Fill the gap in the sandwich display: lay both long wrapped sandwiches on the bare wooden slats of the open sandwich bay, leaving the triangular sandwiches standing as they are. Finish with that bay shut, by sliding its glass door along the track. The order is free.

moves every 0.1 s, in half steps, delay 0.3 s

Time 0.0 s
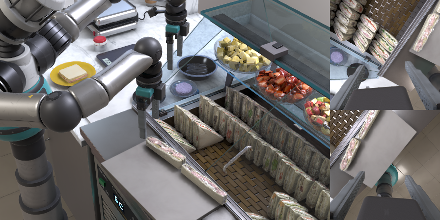C537 R493712507500600501464501407080e446661459 L512712592500600499464500407080e460667634

hold
R500504500 L500504500
R500514500e500514500 L500514500e500514500
R500528500e500528500 L500526500e500528500
R500538500e500538500 L500538500e500538500
R500548500e500544500 L500548500e500542500
R500554500e501550498 L500556500e499548502
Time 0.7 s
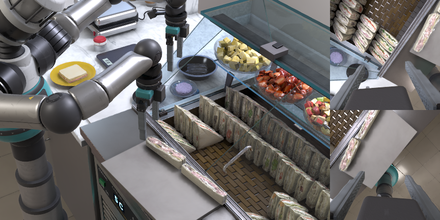C537 R492715507500600501464501407080e446664459 L512715592500600499464500407080e460670634

R500546500e500544500 L500544500e500544500
R500540500e500540500 L500542500e500542500
R500538500e500540500 L500538500e500540500
R500538500e500540500 L500538500e500540500
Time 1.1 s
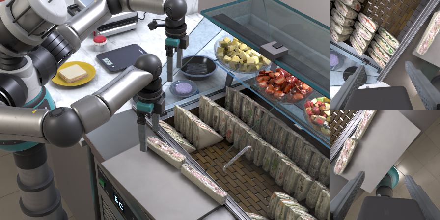C537 R493726507500600501464501407080e446674459 L512726592500600499464500407080e460679634

R500540500e500540500 L500540500e500540500
R500540500e500540500 L500540500e500540500
R500538500e500538500 L500538500e500538500
R500536500e500536500 L500536500e500538500
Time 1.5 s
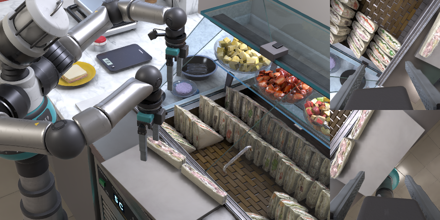C537 R493734507500600501464501407080e446681459 L512733592500600499464500407080e460686634

R500534500e500536500 L500536500e500536500
R500534500e500536500 L500534500e500536500
R500538500e500536500 L500536500e500536500
R500534500e498534500 L500534500e500534500
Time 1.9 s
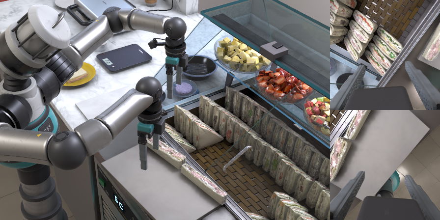C537 R492742507500600501464501407080e446689459 L512741592500600499464500407080e460694634

R500522500e499530502 L500524500e500530498
R500508500 Le500514498
hold
hold
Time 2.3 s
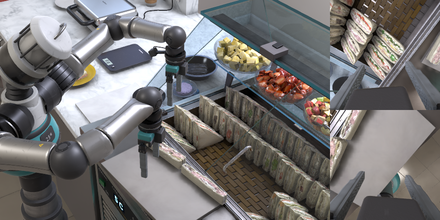C537 R492749507500600501464501407080e446698459 L512749592500600499464500407080e460703634

hold
hold
R499502494 L497502488500506500500
R495502489 L496502474500514500500
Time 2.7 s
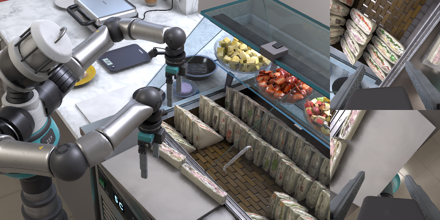C537 R493749507500600501464501407080e446699459 L512749592500600499464500407080e460704634

R493502479 L493502448500520500500
R491500473 L490500426500522500500
R488500470 L485500407500524500500
R488500470 L483500397500524500500
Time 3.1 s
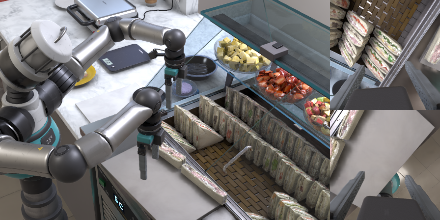C537 R492750505500600501464501407080e445699458 L511749588500600499458500409080e460703633

R488500470 L483502391500524500500
R489500472 L484504393500524500500e539464433
R489500474 L486508402500522500500e533470434
R492500477 L488512418498522500500e529482441
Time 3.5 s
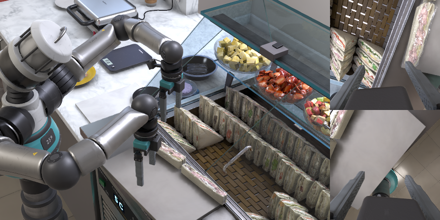C537 R489750498500600501464501407080e441699452 L507750565500600500441500420080e470695621

R494500485 L493518446498520500500
R496500491 L496520474498516500500
L498512492500510500500
L500504498500504500500
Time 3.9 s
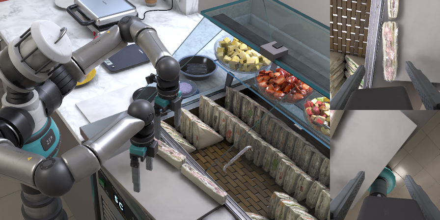C537 R487750493500600501464501407080e439700448 L505752547500600500428500430080e476691609

hold
hold
hold
hold
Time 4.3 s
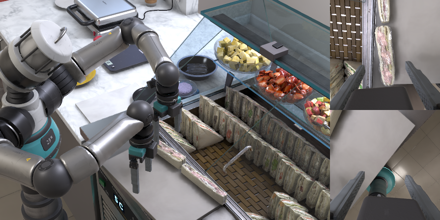C537 R487750493500600501464501407080e438700448 L504754546500600500425500434080e477691608

L500512500500500500487
L500526500500498500500
L498546500
L498558499500498500500
L496558499500498500500
L498552500500496500500e506514499
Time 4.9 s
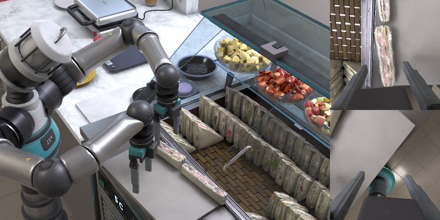C537 R487750493500600501464501407080e438700448 L504758546500600500426500433067e477694608

L498538500e504508499
L500522498e502504500
hold
L500502500500498500500
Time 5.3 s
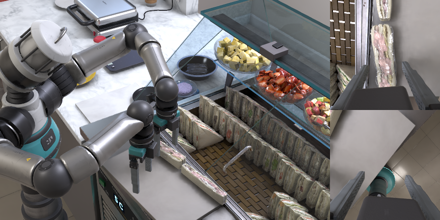C537 R487750493500600501464501407080e438700448 L504770546500600500427500431067e479697608

L500500500500498500463
hold
hold
hold
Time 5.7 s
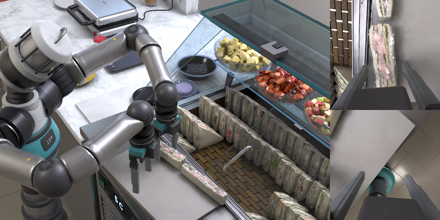C537 R487750493500600501464501407080e438700448 L504771546500600500428500431067e479697607

hold
hold
L500498500
L500490500
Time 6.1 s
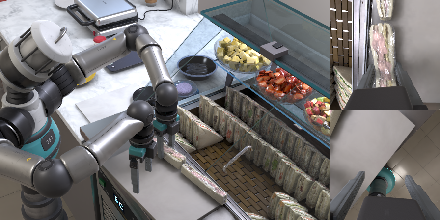C537 R487750493500600501464501407080e438700448 L504772546500600500428500431032e479697607

L500478500
L500462500500500500497
L500454500
L500468500
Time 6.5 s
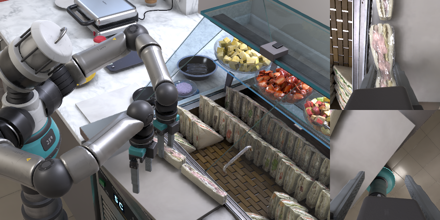C537 R487750493500600501464501407080e438700448 L504771546500600500428500431031e479697608

L500488500
hold
hold
hold
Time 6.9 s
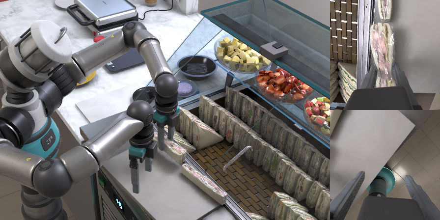C537 R487750493500600501464501407080e438700448 L504763546500600500428500431030e478695608

hold
hold
hold
L508496506500490500500
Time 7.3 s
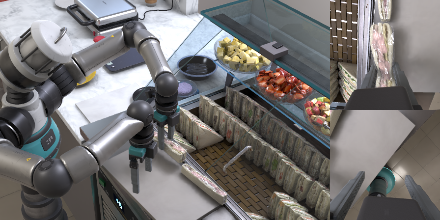C537 R487750493500600501464501407080e438700448 L504763546500600500428500431030e478695608

L518494516500476500500
L534490529502468500500
L547486540502464500500
L554484542502462500500e495494505
L558486541502462500500
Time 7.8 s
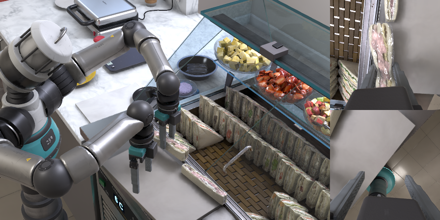C537 R487750493500600501464501407080e438700448 L505762548500600500434500425030e478695609

L559490539504462499500
L561494536504462499500
L561500536501462498500
L560506534501462498500
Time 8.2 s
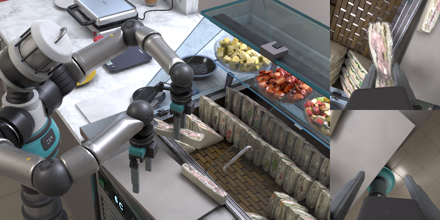C537 R487750493500600501464501407080e438700448 L518759557499600501460501408030e477695609

L558518535502462500500
L553532532502462500500
L542546529503462497500
R500500500 L533556525503462497500
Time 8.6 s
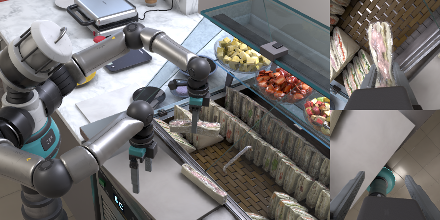C537 R487750493500600501464501407080e438700448 L530759564499600502484502401030e479696607

L522562521502462500500
L515566517502462500500
L508568515501462498500
L505570511501462498500
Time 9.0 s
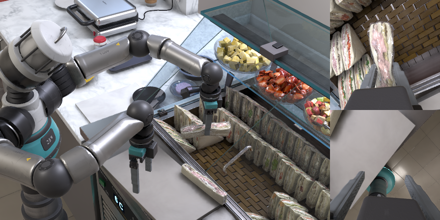C537 R487750493500600501464501407080e438700448 L540769570499600504513504401030e483701603

L502570510502466500500e506542499
L501570506502474500500
L500564506500484500500
L499556502
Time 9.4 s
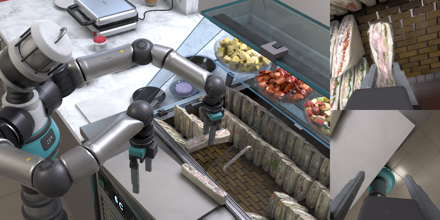C537 R487750493500600501464501407080e438700448 L542785574497600504544505410030e485711601

L500544502
L500534500
L500524500
L500516500500500498530
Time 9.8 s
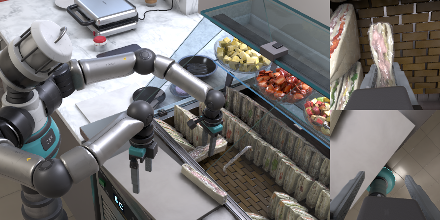C537 R487750493500600501464501407080e438700448 L542799575496600504553505415030e486718600

hold
L500502500
hold
hold
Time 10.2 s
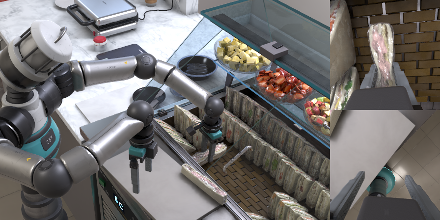C537 R487750493500600501464501407080e438700448 L542803575497600504553505415030e486720599

hold
hold
hold
hold
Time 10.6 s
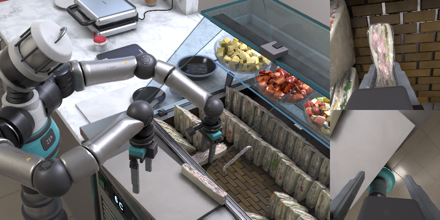C537 R487750493500600501464501407080e438700448 L542804575497600504553505415042e486720599

hold
hold
L500490500
L498478500
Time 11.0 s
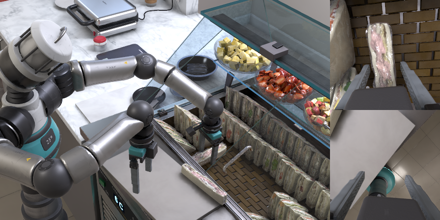C537 R487750493500600501464501407080e438700448 L542804575497600504553505415060e486720599

L498456499
L495438497500500502506
L494428493
L491430490500502500500e496460507
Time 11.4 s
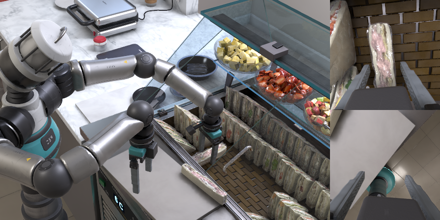C537 R487750493500600501464501407080e438700448 L542800575497600504553505415060e486718601

L490432484502512500500
L488434478502522501500
L489436472502530501500
L487440466504534501500
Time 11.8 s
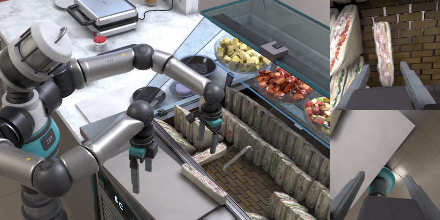C537 R487750493500600501464501407080e438700448 L540787573497600504552505415061e485712603

L488444460504536501500
L488448453502536501500
L491454447502536501500
L492460442504536501500
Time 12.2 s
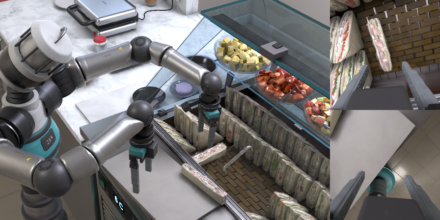C537 R487750493500600501464501407080e438700448 L538773568498600507533507406066e484705602

L493464440504536501500e505478455
L495466437502536501500e504478451
L497472437502536501500e505484447
L498476433502536501500
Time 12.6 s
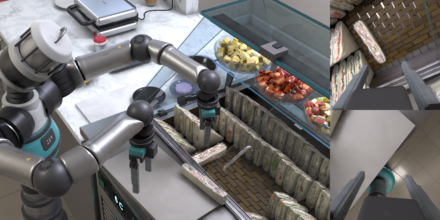C537 R487750493500600501464501407080e438700448 L536763556500599510507510401066e485700595

L498480433504536499500
L497482431504536499500
L499486430502536501500
L499490430502536501500
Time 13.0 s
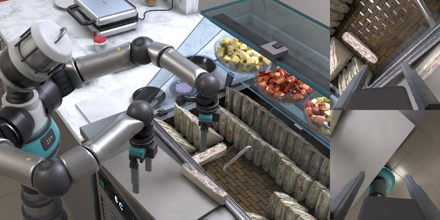C537 R487750493500600501464501407080e438700448 L534756541503599512476512404066e486697581

L499496430504536499500
L499498430504536499500
L499502436502536501500
L499506445502534501500
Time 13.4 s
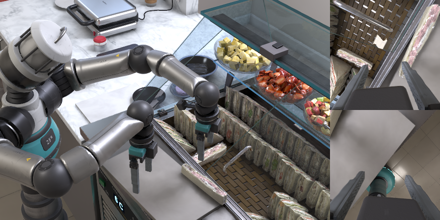C537 R487750493500600501464501407080e438700448 L534753526506599514451515414066e486697567

L499508461502530500500
L501506477502526500500
L500502492502516500500
Le498492499
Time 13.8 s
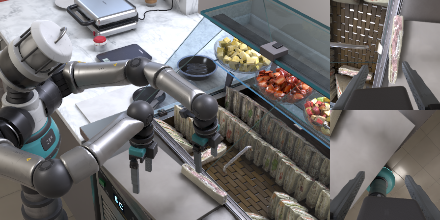C537 R487750493500600501464501407080e438700448 L533754514509599514432516428066e484700557

L500500500
hold
L500502500500500500488
L500510500
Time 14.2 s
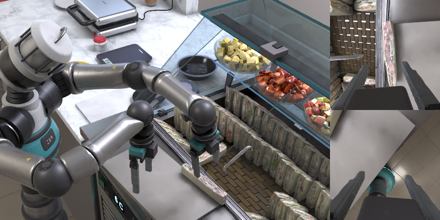C537 R487750493500600501464501407080e438700448 L533755511511598514424517437066e483699554

L500524500
L501544498
L501558498
L502558500
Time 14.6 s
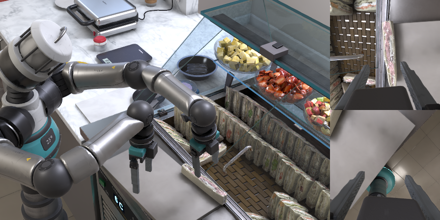C537 R487750493500600501464501407080e438700448 L533756511511598514424517437056e484700554

L500548500
L500534500
L500522500
hold
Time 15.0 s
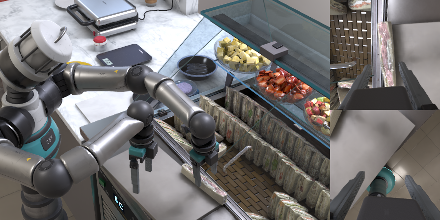C537 R487750493500600501464501407080e438700448 L534766510511598514424517437054e485705555

hold
L500500500500500500463
hold
hold
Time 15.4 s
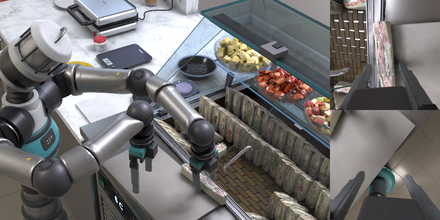C537 R487750493500600501464501407080e438700448 L534772510511598514424517437054e486708555

hold
hold
hold
hold
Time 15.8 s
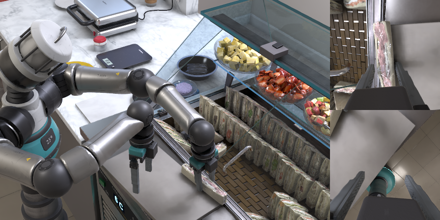C537 R487750493500600501464501407080e438700448 L534772510511598514424517437032e486708555

hold
L500498500
L500490500
L500478498
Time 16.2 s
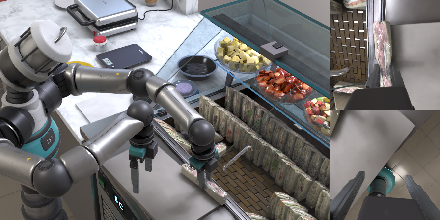C537 R487750493500600501464501407080e438700448 L534772510511598514424517437019e486708555

L500464498
L500454500
L500466502
L500488500
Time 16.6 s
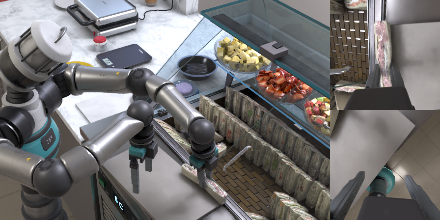C537 R487750493500600501464501407080e438700448 L533769510511598514424517437019e485706555

hold
hold
hold
hold
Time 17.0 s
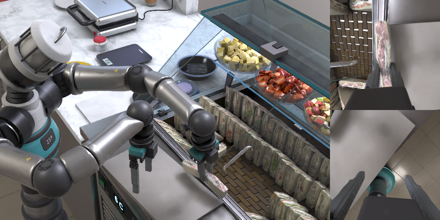C537 R487750493500600501464501407080e438700448 L534763510511598514424517437019e485704555

hold
L500498508500510500500e501488514
L501496520499522502500
L501492539499530502500
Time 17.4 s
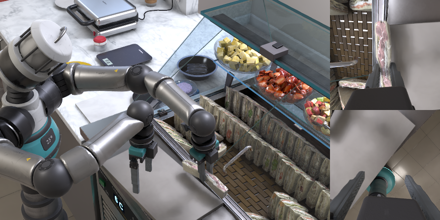C537 R487750493500600501464501407080e438700448 L534763510511598514424517437019e485704555

L501490555500534502500
L501488562500538502500
L503490563501538504500
L505492563501536504500
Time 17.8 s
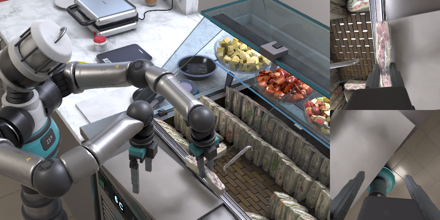C537 R487750493500600501464501407080e438700448 L534763515512599512416516448019e486702562

L505492563501536504500e494492567
L507492562500536502497e493494564
L510494564500536502500e492498560
L511498561501536504500
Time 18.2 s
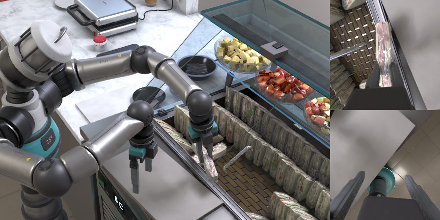C537 R487750493500600501464501407080e438700448 L535760530513599509404515477019e487699581

L513500561501536504500
L515502560500536502500
L517508560500536502500
L520514557501536504496
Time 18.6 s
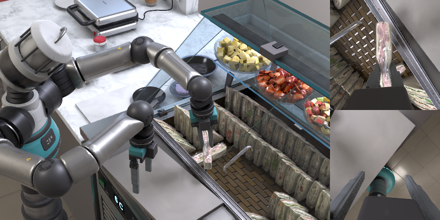C537 R487750493500600501464501407080e438700448 L537759542514599506401514500017e486699591

L526522553501536504509
L525530543500536502500
L516520523500522500500
hold
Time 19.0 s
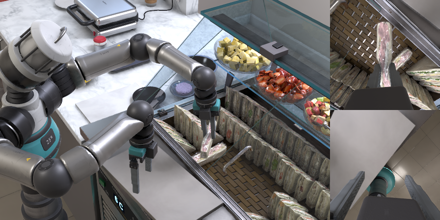C537 R487750493500600501464501407080e438700448 L541761556512599502405511530015e484704601

hold
L500500500
hold
hold
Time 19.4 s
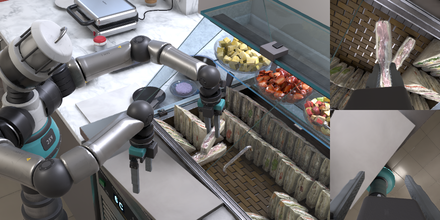C537 R487750493500600501464501407080e438700448 L544765560512599500410511542018e484705603

hold
hold
hold
hold
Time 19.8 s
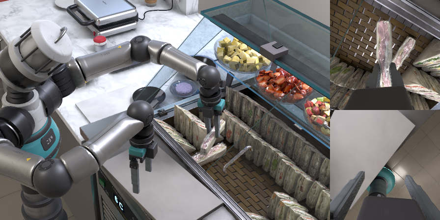C537 R487750493500600501464501407080e438700448 L544765560512599500410511542018e484705603

hold
hold
hold
hold
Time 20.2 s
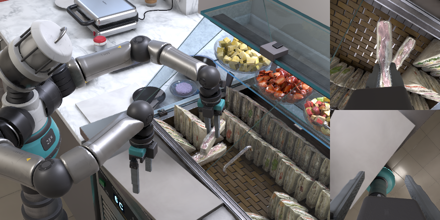C537 R487750493500600501464501407080e438700448 L544765560512599500410511542018e484705603

hold
hold
hold
hold
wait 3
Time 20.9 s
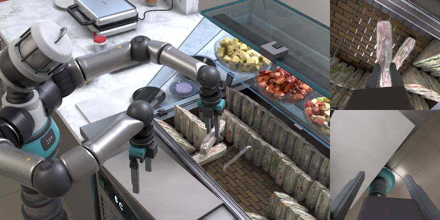C537 R487750493500600501464501407080e438700448 L544765560512599500410511542018e484705603

hold
hold
hold
hold
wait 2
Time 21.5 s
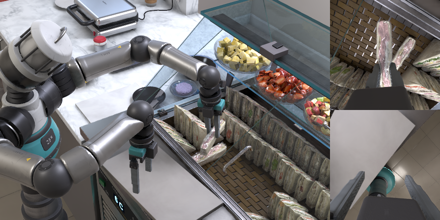C537 R487750493500600501464501407080e438700448 L544765560512599500410511542018e484705603

L500500500500502500500
L503506503500512500500
L508516506500520502500
L513534509500528502500
L516550506499534502500
L518558506499536502500
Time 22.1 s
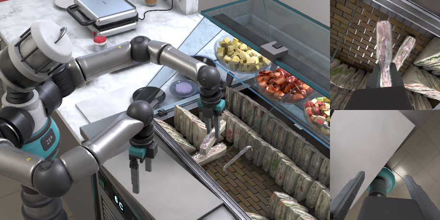C537 R487750493500600501464501407080e438700448 L545767561512599499413511549018e484706603

L519560501500536502500
L516560496500534502500
L513560493500534500500
L510560491500532500500
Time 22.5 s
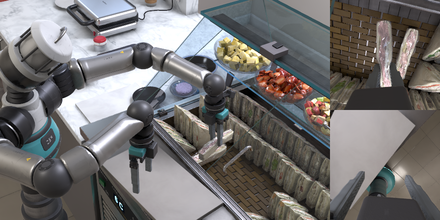C537 R487750493500600501464501407080e438700448 L548777562510599496426510567018e485711601

L510560489500526500500
L508556490500514500500
L506548492e506518476
L505538495e503512481
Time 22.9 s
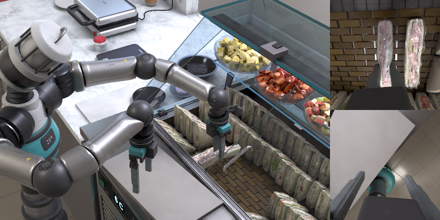C537 R487750493500600501464501407080e438700448 L551792560508600494446509584018e487721595

L503530495500500500500e502516485
L501520498
L501512498500500500529
L500506500
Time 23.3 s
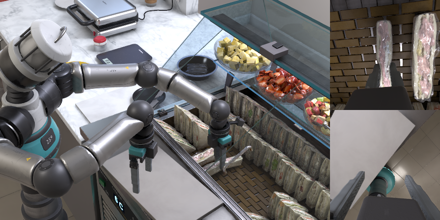C537 R487750493500600501464501407080e438700448 L552800559508600494448509585018e488724591

hold
L500500500
hold
hold
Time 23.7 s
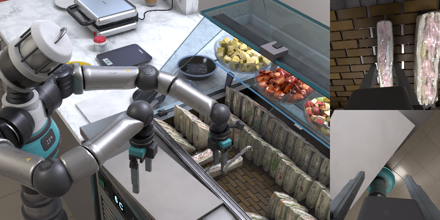C537 R487750493500600501464501407080e438700448 L552803558508600494448509585037e488726590

hold
hold
hold
L498486500
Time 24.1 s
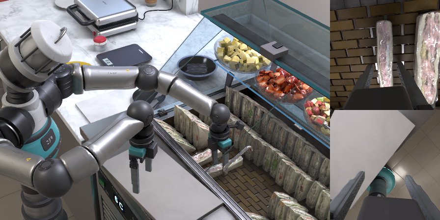C537 R487750493500600501464501407080e438700448 L552803558508600494448509585047e488726590

L497466503
L494434501
L489410499500500500493
L486398495500500494500
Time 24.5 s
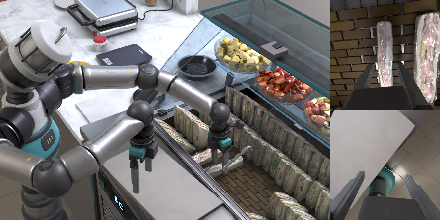C537 R487750493500600501464501407080e438700448 L552799559508600494448509585047e488724592

L485398489501502487500e488440536
L485398483502502483500
L485400473503502481500
L488406460503502481500
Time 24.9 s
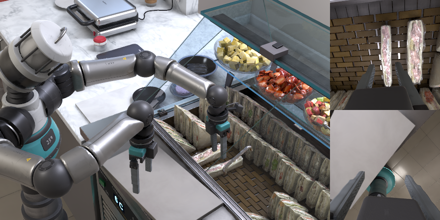C537 R487750493500600501464501407080e438700448 L549778558513599495449511585040e486713599

L491412449503502481500
L500422434503502479500
L509436421503502479500e506462449
L527462411503502481500
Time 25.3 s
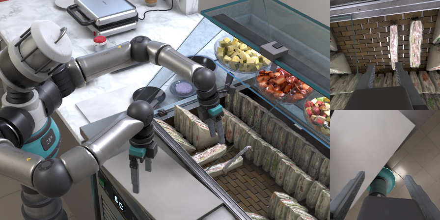C537 R487750493500600501464501407080e438700448 L546758550527596497452516586040e484703601

L542488411503502481500
L547518431503502481500
L547534455502502483500
L536542481
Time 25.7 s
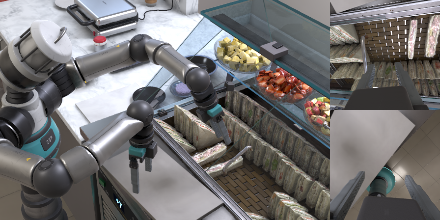C537 R487750493500600501464501407080e438700448 L550749534540592499456521587040e485698591

L527540493
L516528500500500498500
L508518500
L504508499
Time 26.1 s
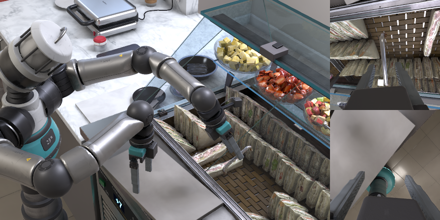C537 R487750493500600501464501407080e438700448 L559756525548588499458523588040e488702579

hold
hold
L500500500500500500469
hold
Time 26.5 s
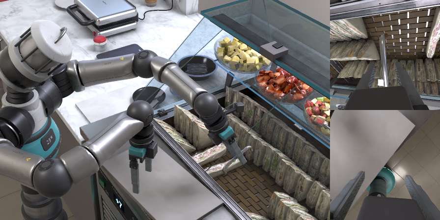C537 R487750493500600501464501407080e438700448 L561759525548588499458524588040e488705578

hold
L500502500
hold
hold
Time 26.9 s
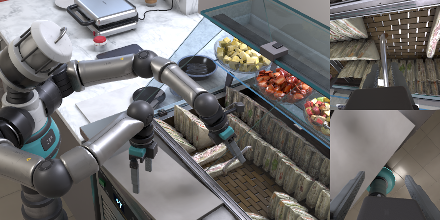C537 R487750493500600501464501407080e438700448 L561759525548588499458524588020e488705578

hold
L500500500500500500497
L500500500500500500506
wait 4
L494500510
L487502522
L472500544e493484553
L461500565
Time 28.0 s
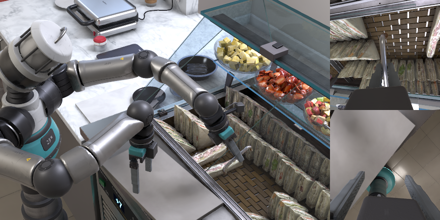C537 R487750493500600501464501407080e438700448 L561759525549587499459524588010e488705579

L450500580
L444500588
L443500593
L441500593
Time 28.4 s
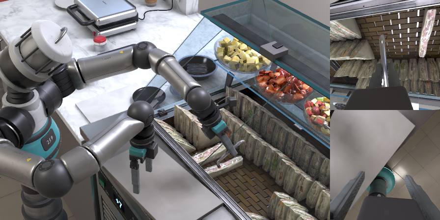C537 R487750493500600501464501407080e438700448 L554759536549587499459524588010e486702593

L441500593
L440500591
L440500591
L442500591
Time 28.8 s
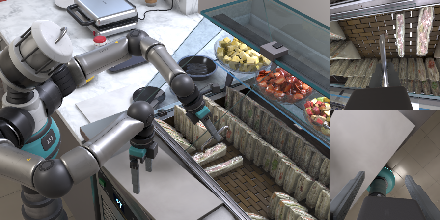C537 R487750493500600501464501407080e438700448 L544759552549587499460524588010e480703609

L440500589
L440500589
L440500589
L440500589
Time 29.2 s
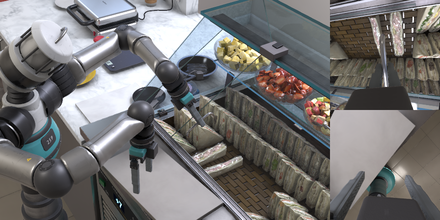C537 R487750493500600501464501407080e438700448 L533759571549587499459524588010e468708627

L443500584
L445500578
L450502572e430550524
L453502567
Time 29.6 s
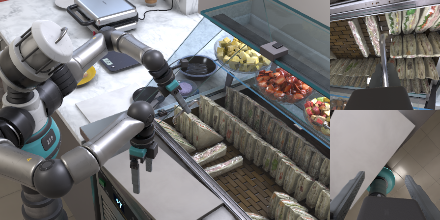C537 R487750493500600501464501407080e438700448 L521759591549587499460524588010e448719643

L458502556
L464502546
L473502532
L477502524
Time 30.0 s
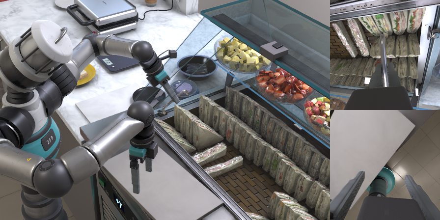C537 R487750493500600501464501407080e438700448 L514759604550587499459524588010e437727647

L482502517
L484502512
L486502510
L486502510
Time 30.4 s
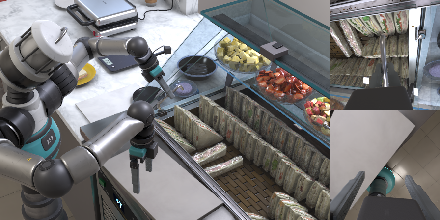C537 R487750493500600501464501407080e438700448 L510759610550587499459524588010e428732648

L486502510
L486502510
L486502510
L484502510
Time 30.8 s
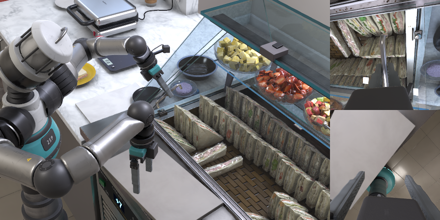C537 R487750493500600501464501407080e438700448 L509759612550587499459524588010e427732648

hold
L489502505
hold
hold
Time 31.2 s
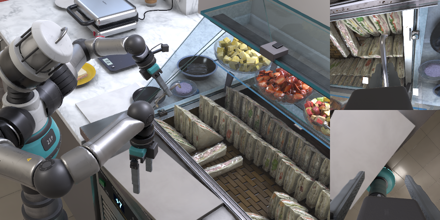C537 R487750493500600501464501407080e438700448 L508759613550587499459524588010e425733648

L494502501501500504516
L498500500
L496492499e508504498
L492482500500500500530
L484466500
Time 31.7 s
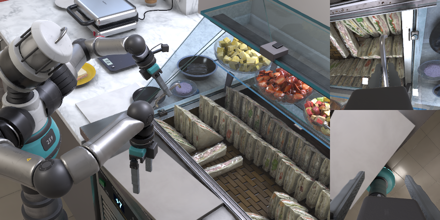C537 R487750493500600501464501407080e438700448 L507759613549587499459523588016e426733648

L473452500498500500540
L469442499498500500536
L467440500
L471448501
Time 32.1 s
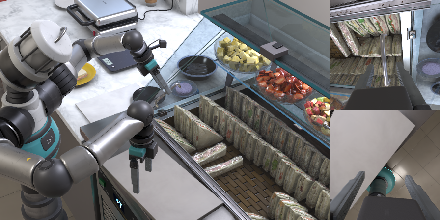C537 R487750493500600501464501407080e438700448 L504752613549587499459524588053e426733648

L480462501
L490478500
hold
hold
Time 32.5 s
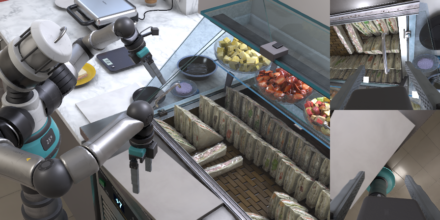C537 R487750493500600501464501407080e438700448 L498742613549587499459524588080e427732648

hold
hold
hold
hold
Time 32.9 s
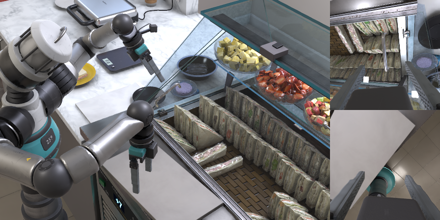C537 R487750493500600501464501407080e438700448 L497740613548587499459524588080e428731648

hold
hold
hold
hold
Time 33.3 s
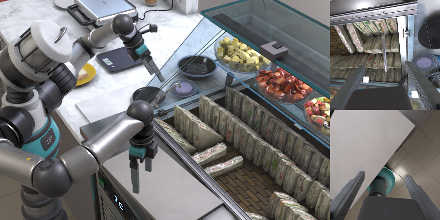C537 R487750493500600501464501407080e438700448 L497740613548587499459524588080e428731648

hold
hold
hold
hold
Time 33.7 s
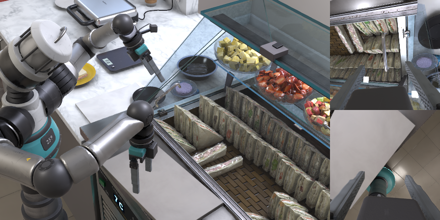C537 R487750493500600501464501407080e438700448 L497740613548587499459524588080e428731648

done
